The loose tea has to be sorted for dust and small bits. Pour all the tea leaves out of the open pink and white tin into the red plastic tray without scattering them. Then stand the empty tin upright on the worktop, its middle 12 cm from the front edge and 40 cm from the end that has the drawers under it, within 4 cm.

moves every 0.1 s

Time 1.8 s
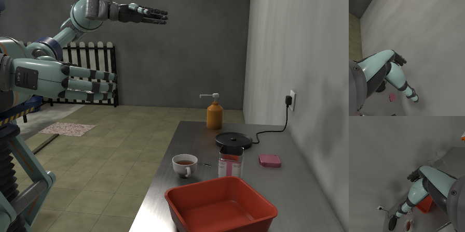C518 R456522398558516580579512440096t515488623i521606624m504606625r487607622e382581338 L482492529588513454454494411096t515512623i521394624m504394625r487393622e382504595

R498500500 L497500501
hold
L498500501498501500500
L499502501495502501500
R498498501 L500504501492503502500
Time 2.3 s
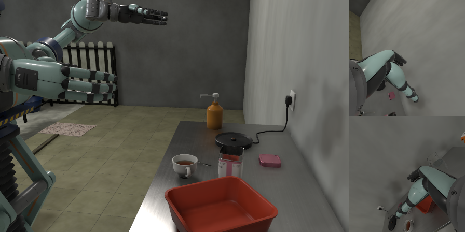C518 R456522398558516580579513440096t515488623i521606624m504606625r487607622e382581338 L482492528587512452453490412096t515512623i521394624m504394625r487393622e383506596

L501506500488504503500e504495497
L502507498484505503500e503496498
L501508497481506504500e504500499
L501510496478507505500e505505501
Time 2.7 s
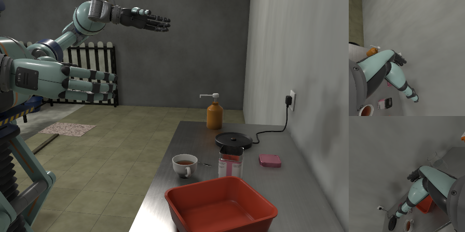C518 R456522398558516580579512440096t515488623i521606624m504606625r487607622e382581338 L484496526582505443448469421096t515512623i521394624m504394625r487393622e383510597

L501509495474508505500e505507501
L501509494471509506500e505511502
L500507492467510507500e507514501
L500505491463511508500e506515501
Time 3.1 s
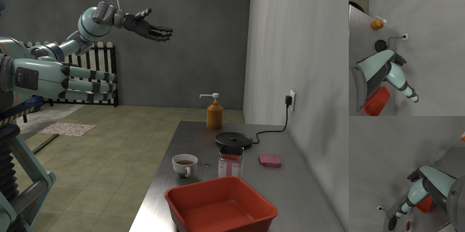C518 R456522398558516580579512440096t515488623i521606624m504606625r487607622e382581338 L485499522574485435443435450096t515512623i521394624m504394625r487393622e386521599

L499504490460512509500
L499500490457513510500
L498496490455513511500
L498493492452514512500e506512498
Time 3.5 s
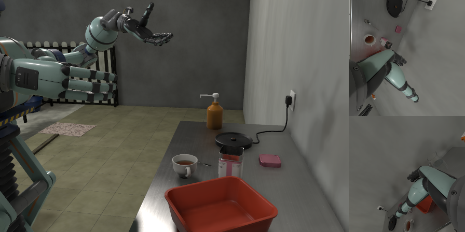C518 R456522398558516580579512440096t515488623i521606624m504606625r487607622e382581338 L486498517568455441452413511096t515512623i521394624m504394625r487393622e390536598

L498490494450515513500e510519496
L500487498447516514500e510518495
L502488502446517515500e509517495
L504486507445518516500e513517493
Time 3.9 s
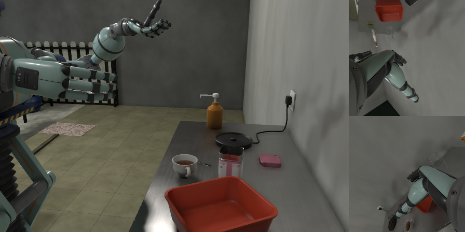C518 R456522398558516580579513440096t515488623i521606624m504606625r487607622e382581338 L488492516569436467476436573096t515512623i521394624m504394625r487393622e394547596

L507487512443519516500e517516491
L511488515442519517500e523520487
L516492517443519517500e531530481
L520497517443520516500e536537475
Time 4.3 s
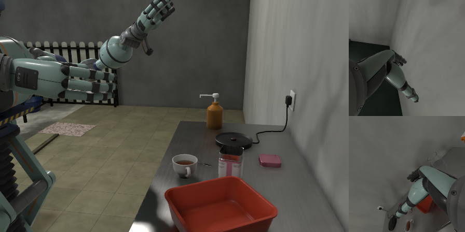C518 R456521398558516580579512440096t515488623i521606624m504606625r487607622e382581338 L496487523584445504511525596096t515512623i521394624m504394625r487393622e398551594

L524505517443520516500e538539470
L527511516443520515500e538537467
L529519513444519515500e536533466
L530526508445517515500e535528465
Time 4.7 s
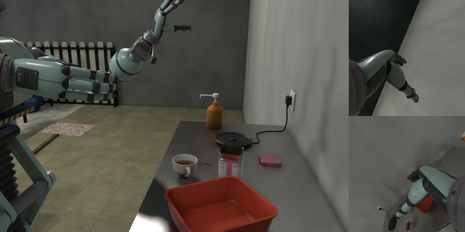C518 R456522398558516580579513440096t515488623i521606624m504606625r487607622e382581338 L509493529597477511517591538096t515512623i521394624m504394625r487393622e410564584

L531531502447515515500e534524463
L531537496450513515500e533520462
L528541489452511515500e531517463
L525544482455509516500e530514462
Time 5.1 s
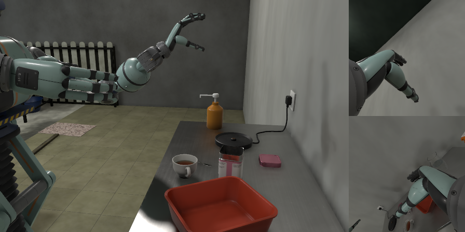C518 R456522398558516580579512440096t515488623i521606624m504606625r487607622e382581338 L523511527600505497494592461096t515512623i521394624m504394625r487393622e421571571

L521545476458507516500e528510462
L517545471461504516500e526507463
L512546468466502517500e524505464
L507546465470501517500e522504465
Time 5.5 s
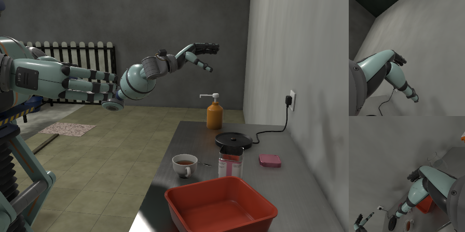C518 R456522398558516580579513440096t515488623i521606624m504606625r487607622e382581338 L532532514595523480471551419096t515512623i521394624m504394625r487393622e430575558

L503545464474499517500e520502465
L500547464478498518500e518502465
L497549464483497519500e515502466
L494553465489496519500e513503467
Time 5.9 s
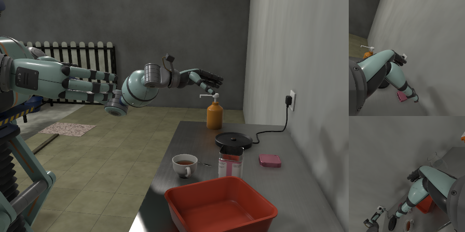C518 R456522398558516580579513440096t515488623i521606624m504606625r487607622e382581338 L532554497587540472465512407096t515512623i521394624m504394625r487393622e436576546

L492553468495496519500e511503468
L491552473499496518500e508505470
L490546478501497515500e505505474
L490539484502498512500e503505478
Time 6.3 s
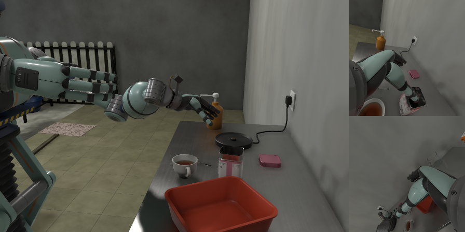C518 R456522398558516580579513440096t515488623i521606624m504606625r487607622e382581338 L528577485576560475469500405096t515512623i521394624m504394625r487393622e438579536

L491530488503499510500e503503482
L493522491502500507500
L495513495502500504500
L496506498501500503500
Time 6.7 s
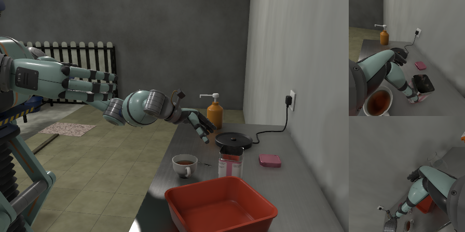C518 R456522398558516580579513440096t515488623i521606624m504606625r487607622e382581338 L525588481569569478470500404096t515512623i521394624m504394625r487393622e438581532

hold
hold
hold
hold
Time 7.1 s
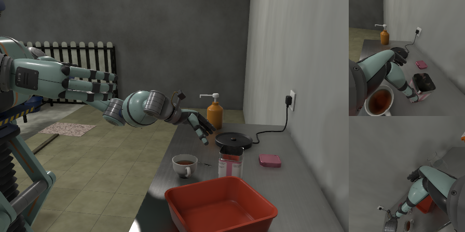C518 R456522398558516580579512440096t515488623i521606624m504606625r487607622e382581338 L525588481568570479470500404096t515512623i521394624m504394625r487393622e438581532

hold
L498497501
hold
hold
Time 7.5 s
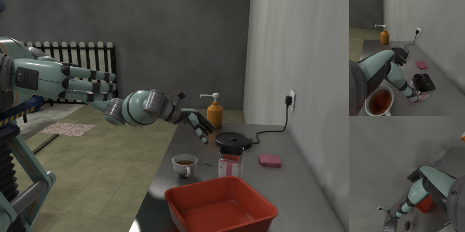C518 R456522398558516580579512440096t515488623i521606624m504606625r487607622e382581338 L525588481568570479470500405096t515512623i521394624m504394625r487393622e438581532

L498499500
hold
L500501499
L505507497
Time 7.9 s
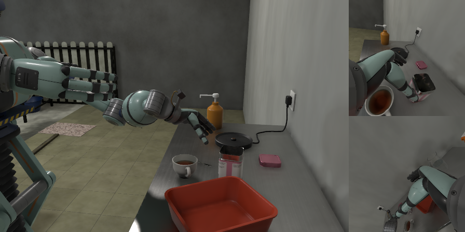C518 R456522398558516580579512440096t515488623i521606624m504606625r487607622e382581338 L525588481568570479470500404096t515512623i521394624m504394625r487393622e438581531

L510513495500501499500
L515518493500502499500
L517520492500502500500
L518520492500502500500e506495481
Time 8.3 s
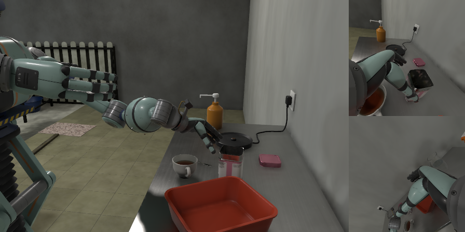C518 R456522398558516580579513440096t515488623i521606624m504606625r487607622e382581338 L532596478568570477469500405096t515512623i521394624m504394625r487393622e438582527

L518519493e507494480
L516517495e506495479
L512515496e506496479
L509510497e506494481
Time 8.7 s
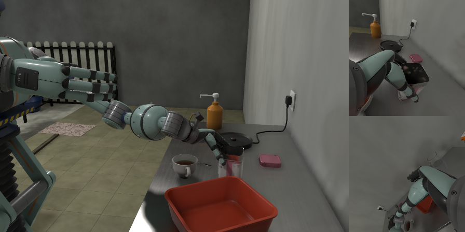C518 R456522398558516580579513440096t515488623i521606624m504606625r487607622e382581338 L539603475568570477467500405096t515512623i521394624m504394625r487393622e439581522

L506506498
L502502499
hold
hold
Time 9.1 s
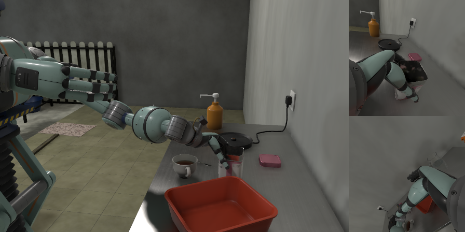C518 R456522398558516580579513440096t515488623i521606624m504606625r487607622e382581338 L541606474568569477467500405096t515512623i521394624m504394625r487393622e440580520

hold
Lt500498501i500502501m500502500r500503500
Lt500495501i500505501m500506500r500506500
Lt500491501i500509501m500509500r500509500
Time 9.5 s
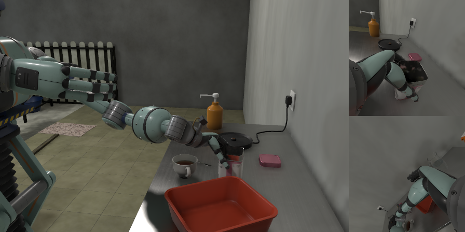C518 R456522398558516580579513440096t515488623i521606624m504606625r487607622e382581338 L541606474568569476467500405096t515510624i521397625m504396625r488396622e440580520

Lt500490501i500510501m500511500r500510500
Lt500489500i500510500m500511500r500511500
Lt500489500i500510500m500511500r500511500
Lt500489500i500510500m500511500r500511500
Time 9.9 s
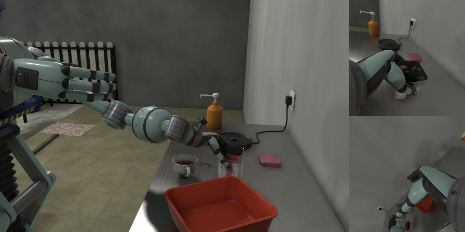C518 R456522398558516580579513440096t515488623i521606624m504606625r487607622e382581338 L541606474568569476467500405072t515497624i521410626m504410625r488409622e440581520

Lt500498500i500499500m499500500r500504500
Lt500487500i500504500m500502499
L498498500t501475498i500510500m500504499r500502500
Lt501469497i500515500m501508499r500504500
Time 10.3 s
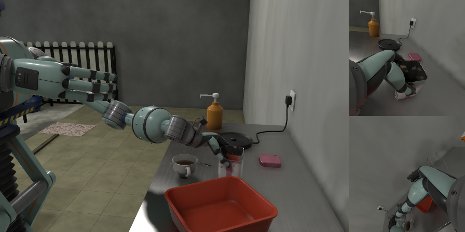C518 R456522398558516580579513440096t515488623i521606624m504606625r487607622e382581338 L541606474568569477467500405070t515496624i521411626m504410625r487412622e440581520

hold
Lt501469496i499518499m500511499
hold
hold
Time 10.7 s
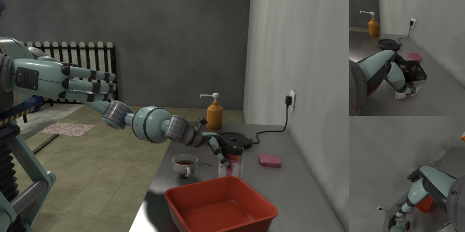C518 R456522398558516580579513440096t515488623i521606624m504606625r487607622e382581338 L541606474568569477467500405068t515494624i521412626m504411625r487413622e440580520

L498490500t502469496
L497480499
L496469496
L495464492501501499500
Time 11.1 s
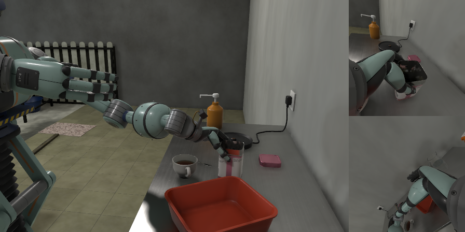C518 R456522398558516580579513440096t515488623i521606624m504606625r487607622e382581338 L541599474568570477467500405068t515494625i520412626m503411625r487413622e441579520

L494465488505504498500
L493471487509508498500e509485494
L493476486512510498500
L493478486513511498500
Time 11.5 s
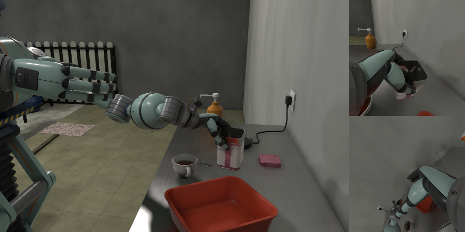C518 R456522398558516580579513440096t515488623i521606624m504606625r487607622e382581338 L539587468568570478458512410068t515494625i520412626m503411625r487413622e444574520

L492480484514512498500
L491482482514512498500
L491484480514511499500
L491486479514511500500
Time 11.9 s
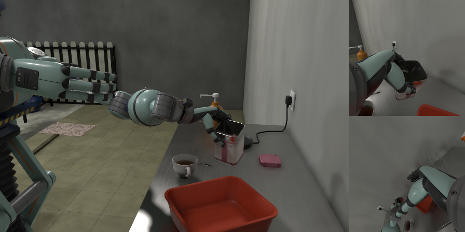C518 R456522398558516580579513440096t515488623i521606624m504606625r487607622e382581338 L536580460566573482444531423068t515494625i520412626m503411625r487413622e445570520

L490487478514511500500e507487488
L490489477514510501500e506487487
L490491477514510502500e506488483
L489493475514510502500t500469496i500517499m501510499r501504500e505489482
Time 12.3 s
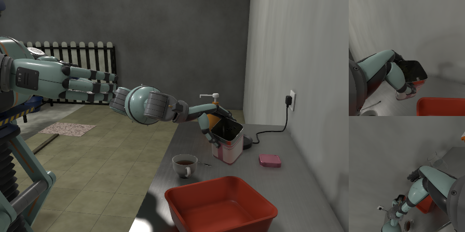C518 R456522398558516580579513440096t515488623i521606624m504606625r487607622e382581338 L532576451562577488433545441068t516494625i520412626m503411625r487413622e448566516

L489495474515510502500e504489479
L489497474515509503500e503490477
L489498474514509503500e503489476
L489501474514508503500
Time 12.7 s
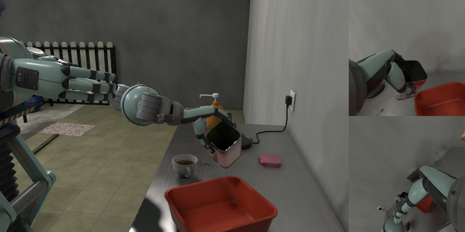C518 R456522398558516580579513440096t515488623i521606624m504606625r487607622e382581338 L528575439558581497424553462068t516495625i521412626m504411625r488413622e449561510

L490501477513507503500
L491502482510505503500
L494500491505503502500
L497499497502501501500
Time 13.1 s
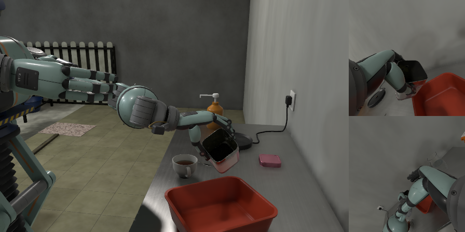C518 R456522398558516580579513440096t515488623i521606624m504606625r487607622e382581338 L525577432555583505420555477068t516495625i521412626m504411625r488413622e449559503

L498498501
hold
hold
hold
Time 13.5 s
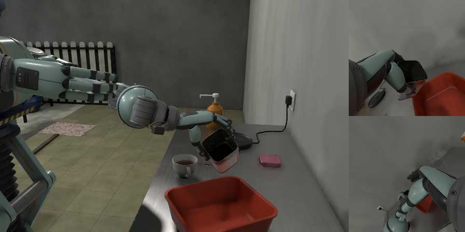C518 R456522398558516580579513440096t515488623i521606624m504606625r487607622e382581338 L525577432555583505419554477068t516495625i521412626m504411625r488413622e449559503

hold
L498498501
hold
hold
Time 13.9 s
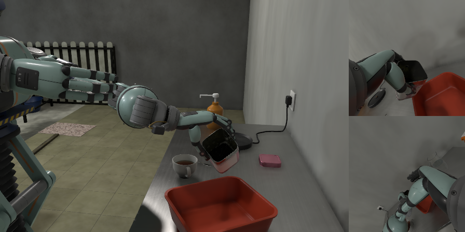C518 R456522398558516580579513440096t515488623i521606624m504606625r487607622e382581338 L525577432555583505419554477068t516495625i521412626m504411625r488413622e449559503

hold
hold
Lt499469495
hold
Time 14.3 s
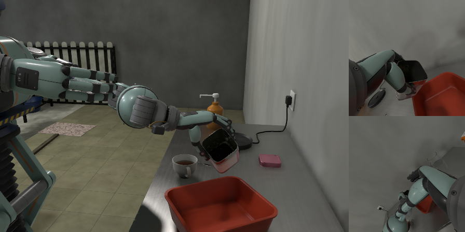C518 R456522398558516580579513440096t515488623i521606624m504606625r487607622e382581338 L525577432555583505419554477068t515495625i521412626m504411625r488413622e449559503

L498498500502501499500
L499499499506504500500
L501501497510506500500
L501503496513508500500
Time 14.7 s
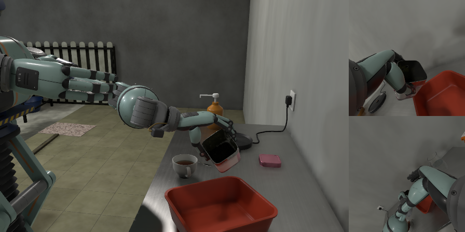C518 R456522398558516580579513440096t515488623i521606624m504606625r487607622e382581338 L526577431555583509419556485068t515495624i521412625m504411625r488413622e450558503

L501504494515509500500
L501505495517509499500e501493491
L500507494517509499500e501493489
L500508494517508499500e499495488
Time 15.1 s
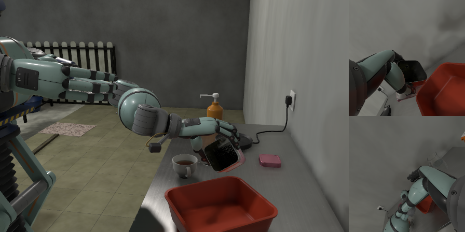C518 R456522398558516580579513440096t515488623i521606624m504606625r487607622e382581338 L527581429558579521419557510068t515495624i521412625m504411625r488413622e450556502

L500508493517508499500
L499509493517508499500
L498510493517508498500
L498509493517507497500
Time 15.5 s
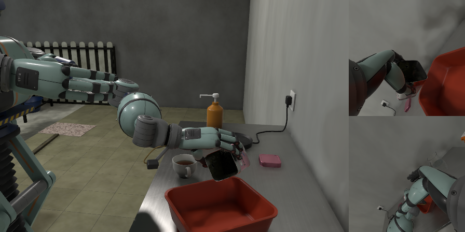C518 R456522398558516580579513440096t515488623i521606624m504606625r487607622e382581338 L528585426563570534423553534068t515495624i521412625m504411625r488413622e450555499

L497509492517507497500
L496509492516507498500
L496509493516507498500
L496507493515506497500
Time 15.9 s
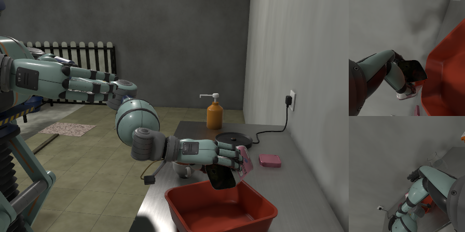C518 R456522398558516580579513440096t515488623i521606624m504606625r487607622e382581338 L528590423570558543429545554068t515495624i521412625m504411625r488413622e449555495

L495505494513505497500
L495504495512504497500t501469496
L495503496511503497500e494509485
L495502496511503497500e492514488
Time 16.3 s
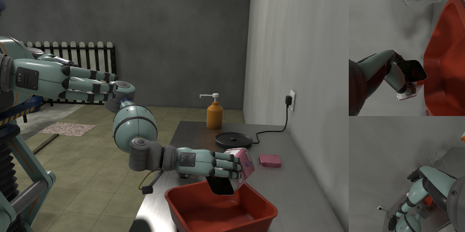C518 R456522398558516580579513440096t515488623i521606624m504606625r487607622e382581338 L527592421575546548435537566068t516495624i521412625m504412625r488413622e448556492

L495501497510503497500e493513489
L495500497509503497500e494509489
L495500497509503497500e493511490
L495500497509502496500e492510490
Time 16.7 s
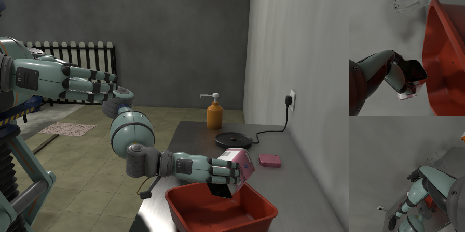C518 R456522398558516580579513440096t515488623i521606624m504606625r487607622e382581338 L526592419579536550439530574068t516495624i521412625m504412625r488414622e446561491

L495499498509502496500
L494498497509502496500
L495497498509502496500e494506490
L495496498509502496500e493509491
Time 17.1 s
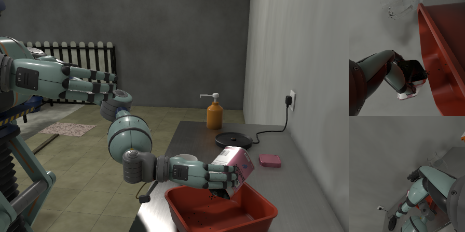C518 R456522398558516580579513440096t515488623i521606624m504606625r487607622e382581338 L525592418582524552443523579068t516495624i521412625m504412625r488414622e445563490

L494496499508502496500t499468496
L494495498508502495500
L494494498509501495500
L494492498509501495500e495505492
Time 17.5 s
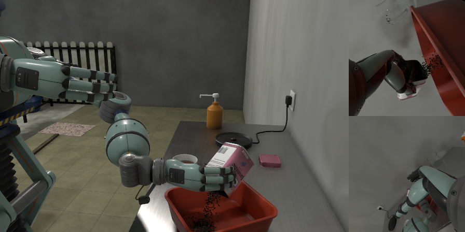C518 R456522398558516580579513440096t515488623i521606624m504606625r487607622e382581338 L524590417584512552447516583068t516495624i521412625m504412625r488414622e444564489

L494492499508501495500e495507494
L494492500508501495500
L494489500508502494500
L494488499508502494500e497502496
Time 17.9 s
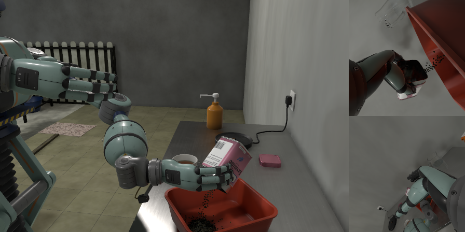C518 R456522398558516580579513440096t515488623i521606624m504606625r487607622e382581338 L522586416586500551449510586068t516495624i521412625m504412625r488414622e444565490

L494487500508501494500e496506495
L494487500507500495500
L495489501506500496500t498468496
L497493501503500497500
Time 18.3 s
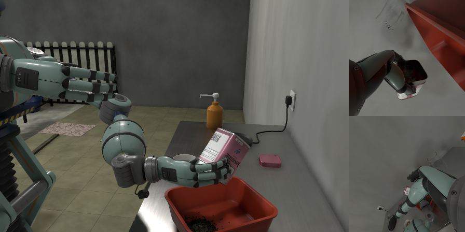C518 R456522398558516580579513440096t515488623i521606624m504606625r487607622e382581338 L520581416586488549451505587068t516495624i521412625m504412625r488413622e444566491

L498497501
hold
hold
hold
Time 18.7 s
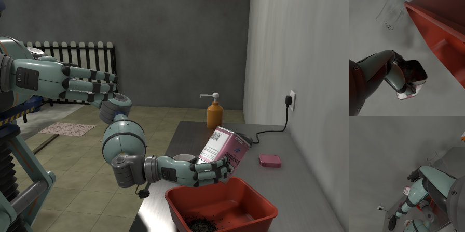C518 R456522398558516580579513440096t515488623i521606624m504606625r487607622e382581338 L520581416586487549451505587068t515495624i521412625m504412625r488413622e444566491

L500505501496500503500
L503512502491499506500
L505515503488498508500
L505513503486498508500
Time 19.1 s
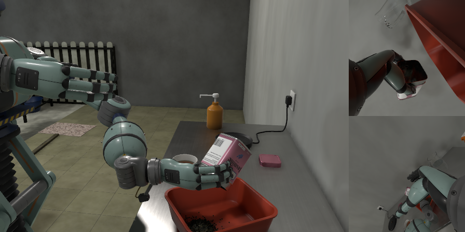C518 R456522398558516580579513440096t515488623i521606624m504606625r487607622e382581338 L522585416586497551449509586068t515495624i521412625m504412625r488413622e443568490

L505509504484497508500
L504505505484496507500
L504500506484496506500
L504497506484495506500e501492491
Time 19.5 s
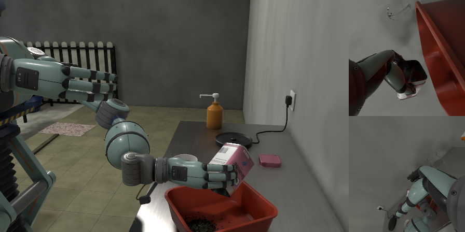C518 R456522398558516580579513440096t515488623i521606624m504606625r487607622e382581338 L525590418581522554442524578068t515495624i521412625m504412625r488413622e442569489

L504494507483495505500e504487494
L504490507483495504500e505486495
L502489508483494504500e504487496
L501488508484494503500e504487495
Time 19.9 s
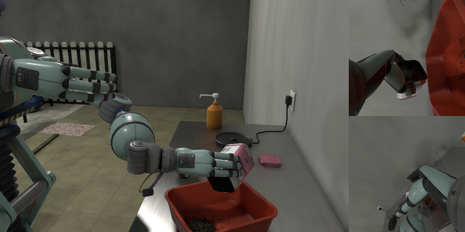C518 R456522398558516580579513440096t515488623i521606624m504606625r487607622e382581338 L527589421574542552434537565068t515495624i521412625m504412625r488413622e445564490

L500490507484493501500e502489493
L498491506484491499500e499494489
L497492506485491498500e498496490
L497491507485491498500e500492491
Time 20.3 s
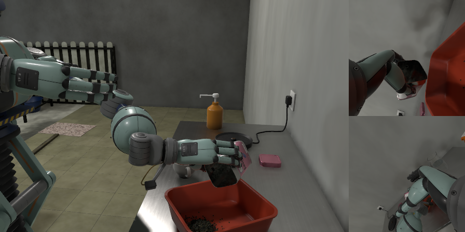C518 R456522398558516580579513440096t515488623i521606624m504606625r487607622e382581338 L528586423568555548427550546068t515495624i521412625m504412625r488413622e446561490

L498489511485491498500
L497489513485491498500
L496490516485491498500e497508499
L496490517484491498500e498507501
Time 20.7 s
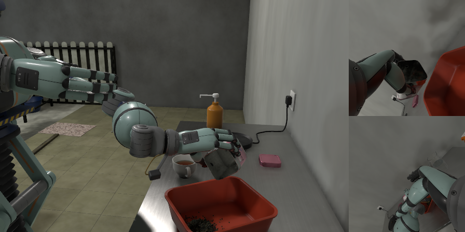C518 R456522398558516580579513440096t515488623i521606624m504606625r487607622e382581338 L527583427564564544424559525068t515495624i521412625m504412625r488413622e446561492

L496490521484491498500
L496488524485491498500
L496489526485491498500t501468496i500516499r500504499
L496489529485491498500
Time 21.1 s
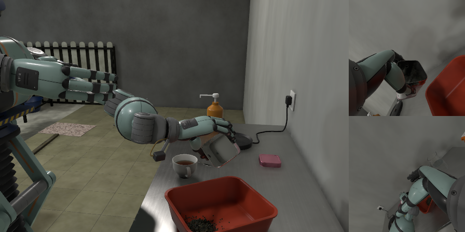C518 R456522398558516580579513440096t515488623i521606624m504606625r487607622e382581338 L526579438559573534423564496068t515495624i521412625m504412625r488413622e447564500

L495490533485491498500
L494490535485491498500
L494491538485490498500e500505522
L494492541485490499500
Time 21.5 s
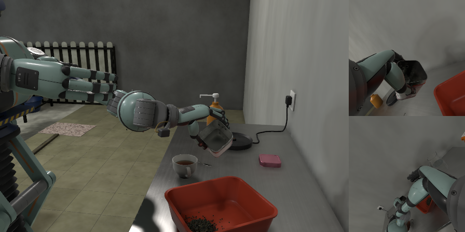C518 R456522398558516580579512440096t515488623i521606624m504606625r487607622e382581338 L525576452557579524427562471068t515495624i521412625m504412625r488414621e447567511

L494493544485491499500
L494494546485491498500
L493496548485491498500e492509530
L493497550485491498500e491508531
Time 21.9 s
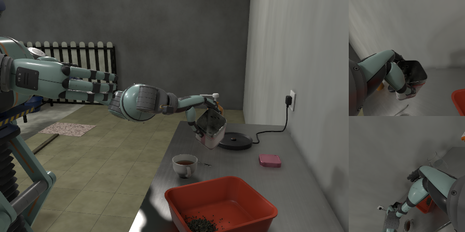C518 R456522398558516580579513440096t515488623i521606624m504606625r487607622e382581338 L523574472556582512433553447068t515495624i521412625m504412625r488414621e444572526

L493498551485491498500e489509531
L492501552484490499500e486510530
L492502553484490498500e484509530
L493504552485491498500e482509530
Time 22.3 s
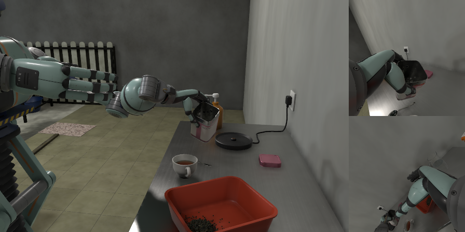C518 R456521398558516580579512440096t515488623i521606624m504606625r487607622e382581338 L521575494557582500443539427068t515495624i521412625m504412625r488413621e437576542

L493508551485491498500e481509528
L493509550485491498500
L493512548485491499500
L493515545485491499500
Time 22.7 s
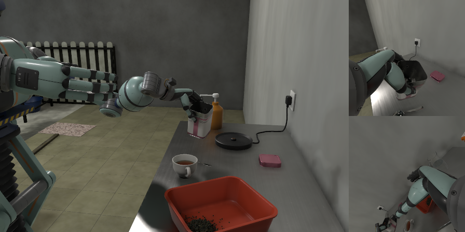C518 R456522398558516580579512440096t515488623i521606624m504606625r487607622e382581338 L519580515559580488454521413068t515495624i521412625m504412625r488413621e427581556

L494519541484490498500
L494523538485491498500e481509513
L495528532489493499500t502468496e482507511
L495531525493495499500e485508506
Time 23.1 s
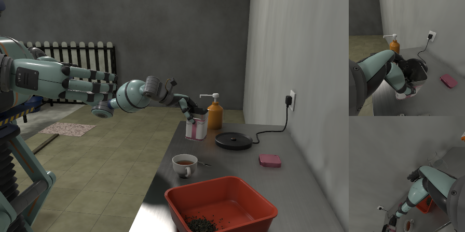C518 R456522398558516580579513440096t515488623i521606624m504606625r487607622e382581338 L518590531562576479466502406068t515495624i521412625m504412625r488413621e415584565

L496529515
L497526508
L498520503
L498516500
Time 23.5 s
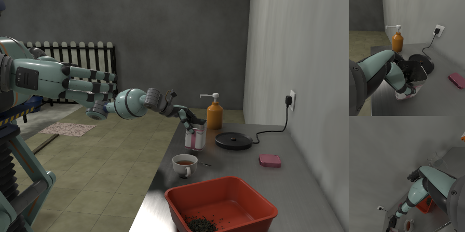C518 R456522398558516580579512440096t515488623i521606624m504606625r487607622e382581338 L517602536563575478468499405068t515495624i521412625m504412625r488413621e409588567

L498511500500500500500
L498507501
L498502501
hold
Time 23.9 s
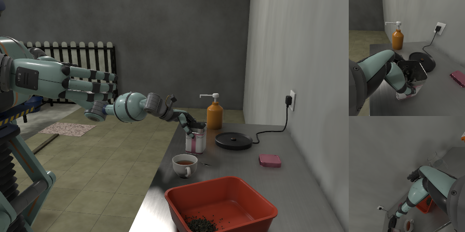C518 R456522398558516580579512440096t515488623i521606624m504606625r487607622e382581338 L517606536563575478468499405068t515495624i521412625m504412625r488413621e408589567

hold
R498499500 Lt503468496i499516499
hold
L499500500t501484500i500508500m500505500r500502500
Lt499500500i501500500m500501500r500499500
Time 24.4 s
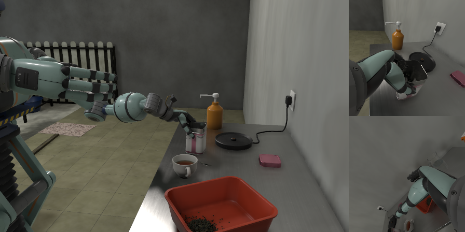C518 R456522398558516580579512440096t515488623i521606624m504606625r487607622e382581338 L517606536563575478468500405068t516495624i521412625m504412625r488413621e408589567

Lt499501500m500499500
Li500499500r500499500
Lt499500500i500499500m500499500r500499500
Li500499500m500498500r500498500
Lt500504500i500495500m500495500r500494500
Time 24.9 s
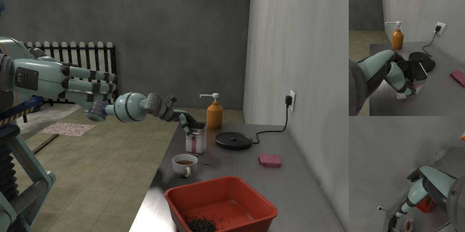C518 R456522398558516580579512440096t515488623i521606624m504606625r487607622e382581338 L517606535563575478468499405073t515498624i522410625m504409625r487411621e408589566

Lt500508500i500492500m500492500r500491500
Lt500510500i500490500m500490500r500490500
Lt500509499i499493500m500489500r500492500
Lt500507499i499495500m500491500r500491500
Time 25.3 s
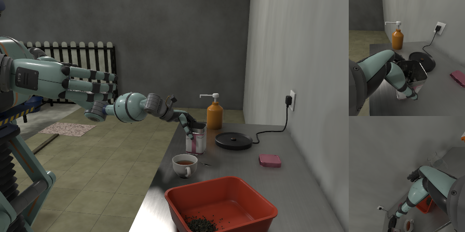C518 R456522398558516580579512440096t515488623i521606624m504606625r487607622e382581338 L517606535563575478468499405096t515509624i521399625m504397625r487400621e408589566

Li500495499m500495500r500492500
Li500496499r500495500
hold
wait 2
L495496501
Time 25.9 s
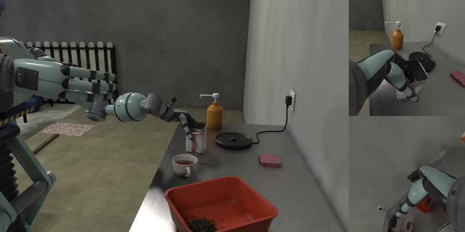C518 R456522398558516580579512440096t515488623i521606624m504606625r487607622e382581338 L517606535563575478468499405096t515512623i521394624m504394625r487393621e408589566

L491490503
L486482505
L481476507e501491508
L477470508e500488511
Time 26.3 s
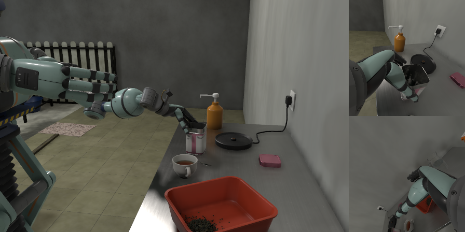C518 R456522398558516580579512440096t515488623i521606624m504606625r487607622e382581338 L513601537563575478468499405096t515512623i521394624m504394625r487393621e406586571

L474463508e501487511
L474460508e502487510
L476460508e504487508
L479464507e507488505
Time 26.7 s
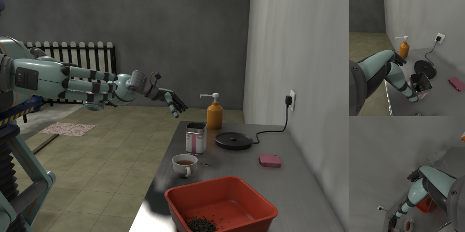C518 R456522398558516580579512440096t515488623i521606624m504606625r487607622e382581338 L502583541563575478468500405096t515512623i521394624m504394625r487393621e404579578

L483469506
L489479504
L494490503
hold
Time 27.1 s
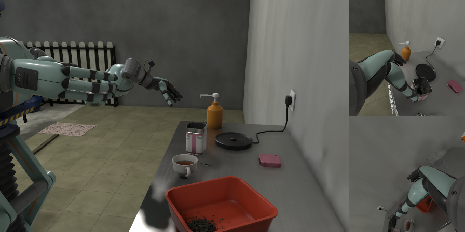C518 R456522398558516580579512440096t515488623i521606624m504606625r487607622e382581338 L498574542563575478468499405096t515512623i521394624m504394625r487393621e404576580

hold
hold
hold
hold
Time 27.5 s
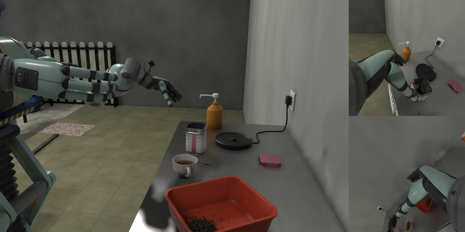C518 R456522398558516580579512440096t515488623i521606624m504606625r487607622e382581338 L497574542563575478468499405096t515512623i521394624m504394625r487393621e404576581

hold
L498500501
hold
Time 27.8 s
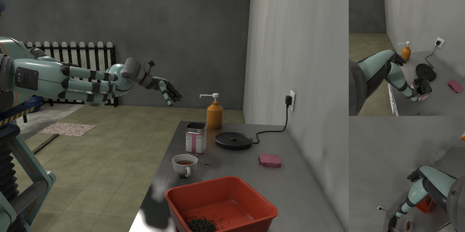C518 R456522398558516580579512440096t515488623i521606624m504606625r487607622e382581338 L497574542563575478468499405096t515512623i521394624m504394625r487393621e404576580

hold
hold
hold
hold
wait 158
done
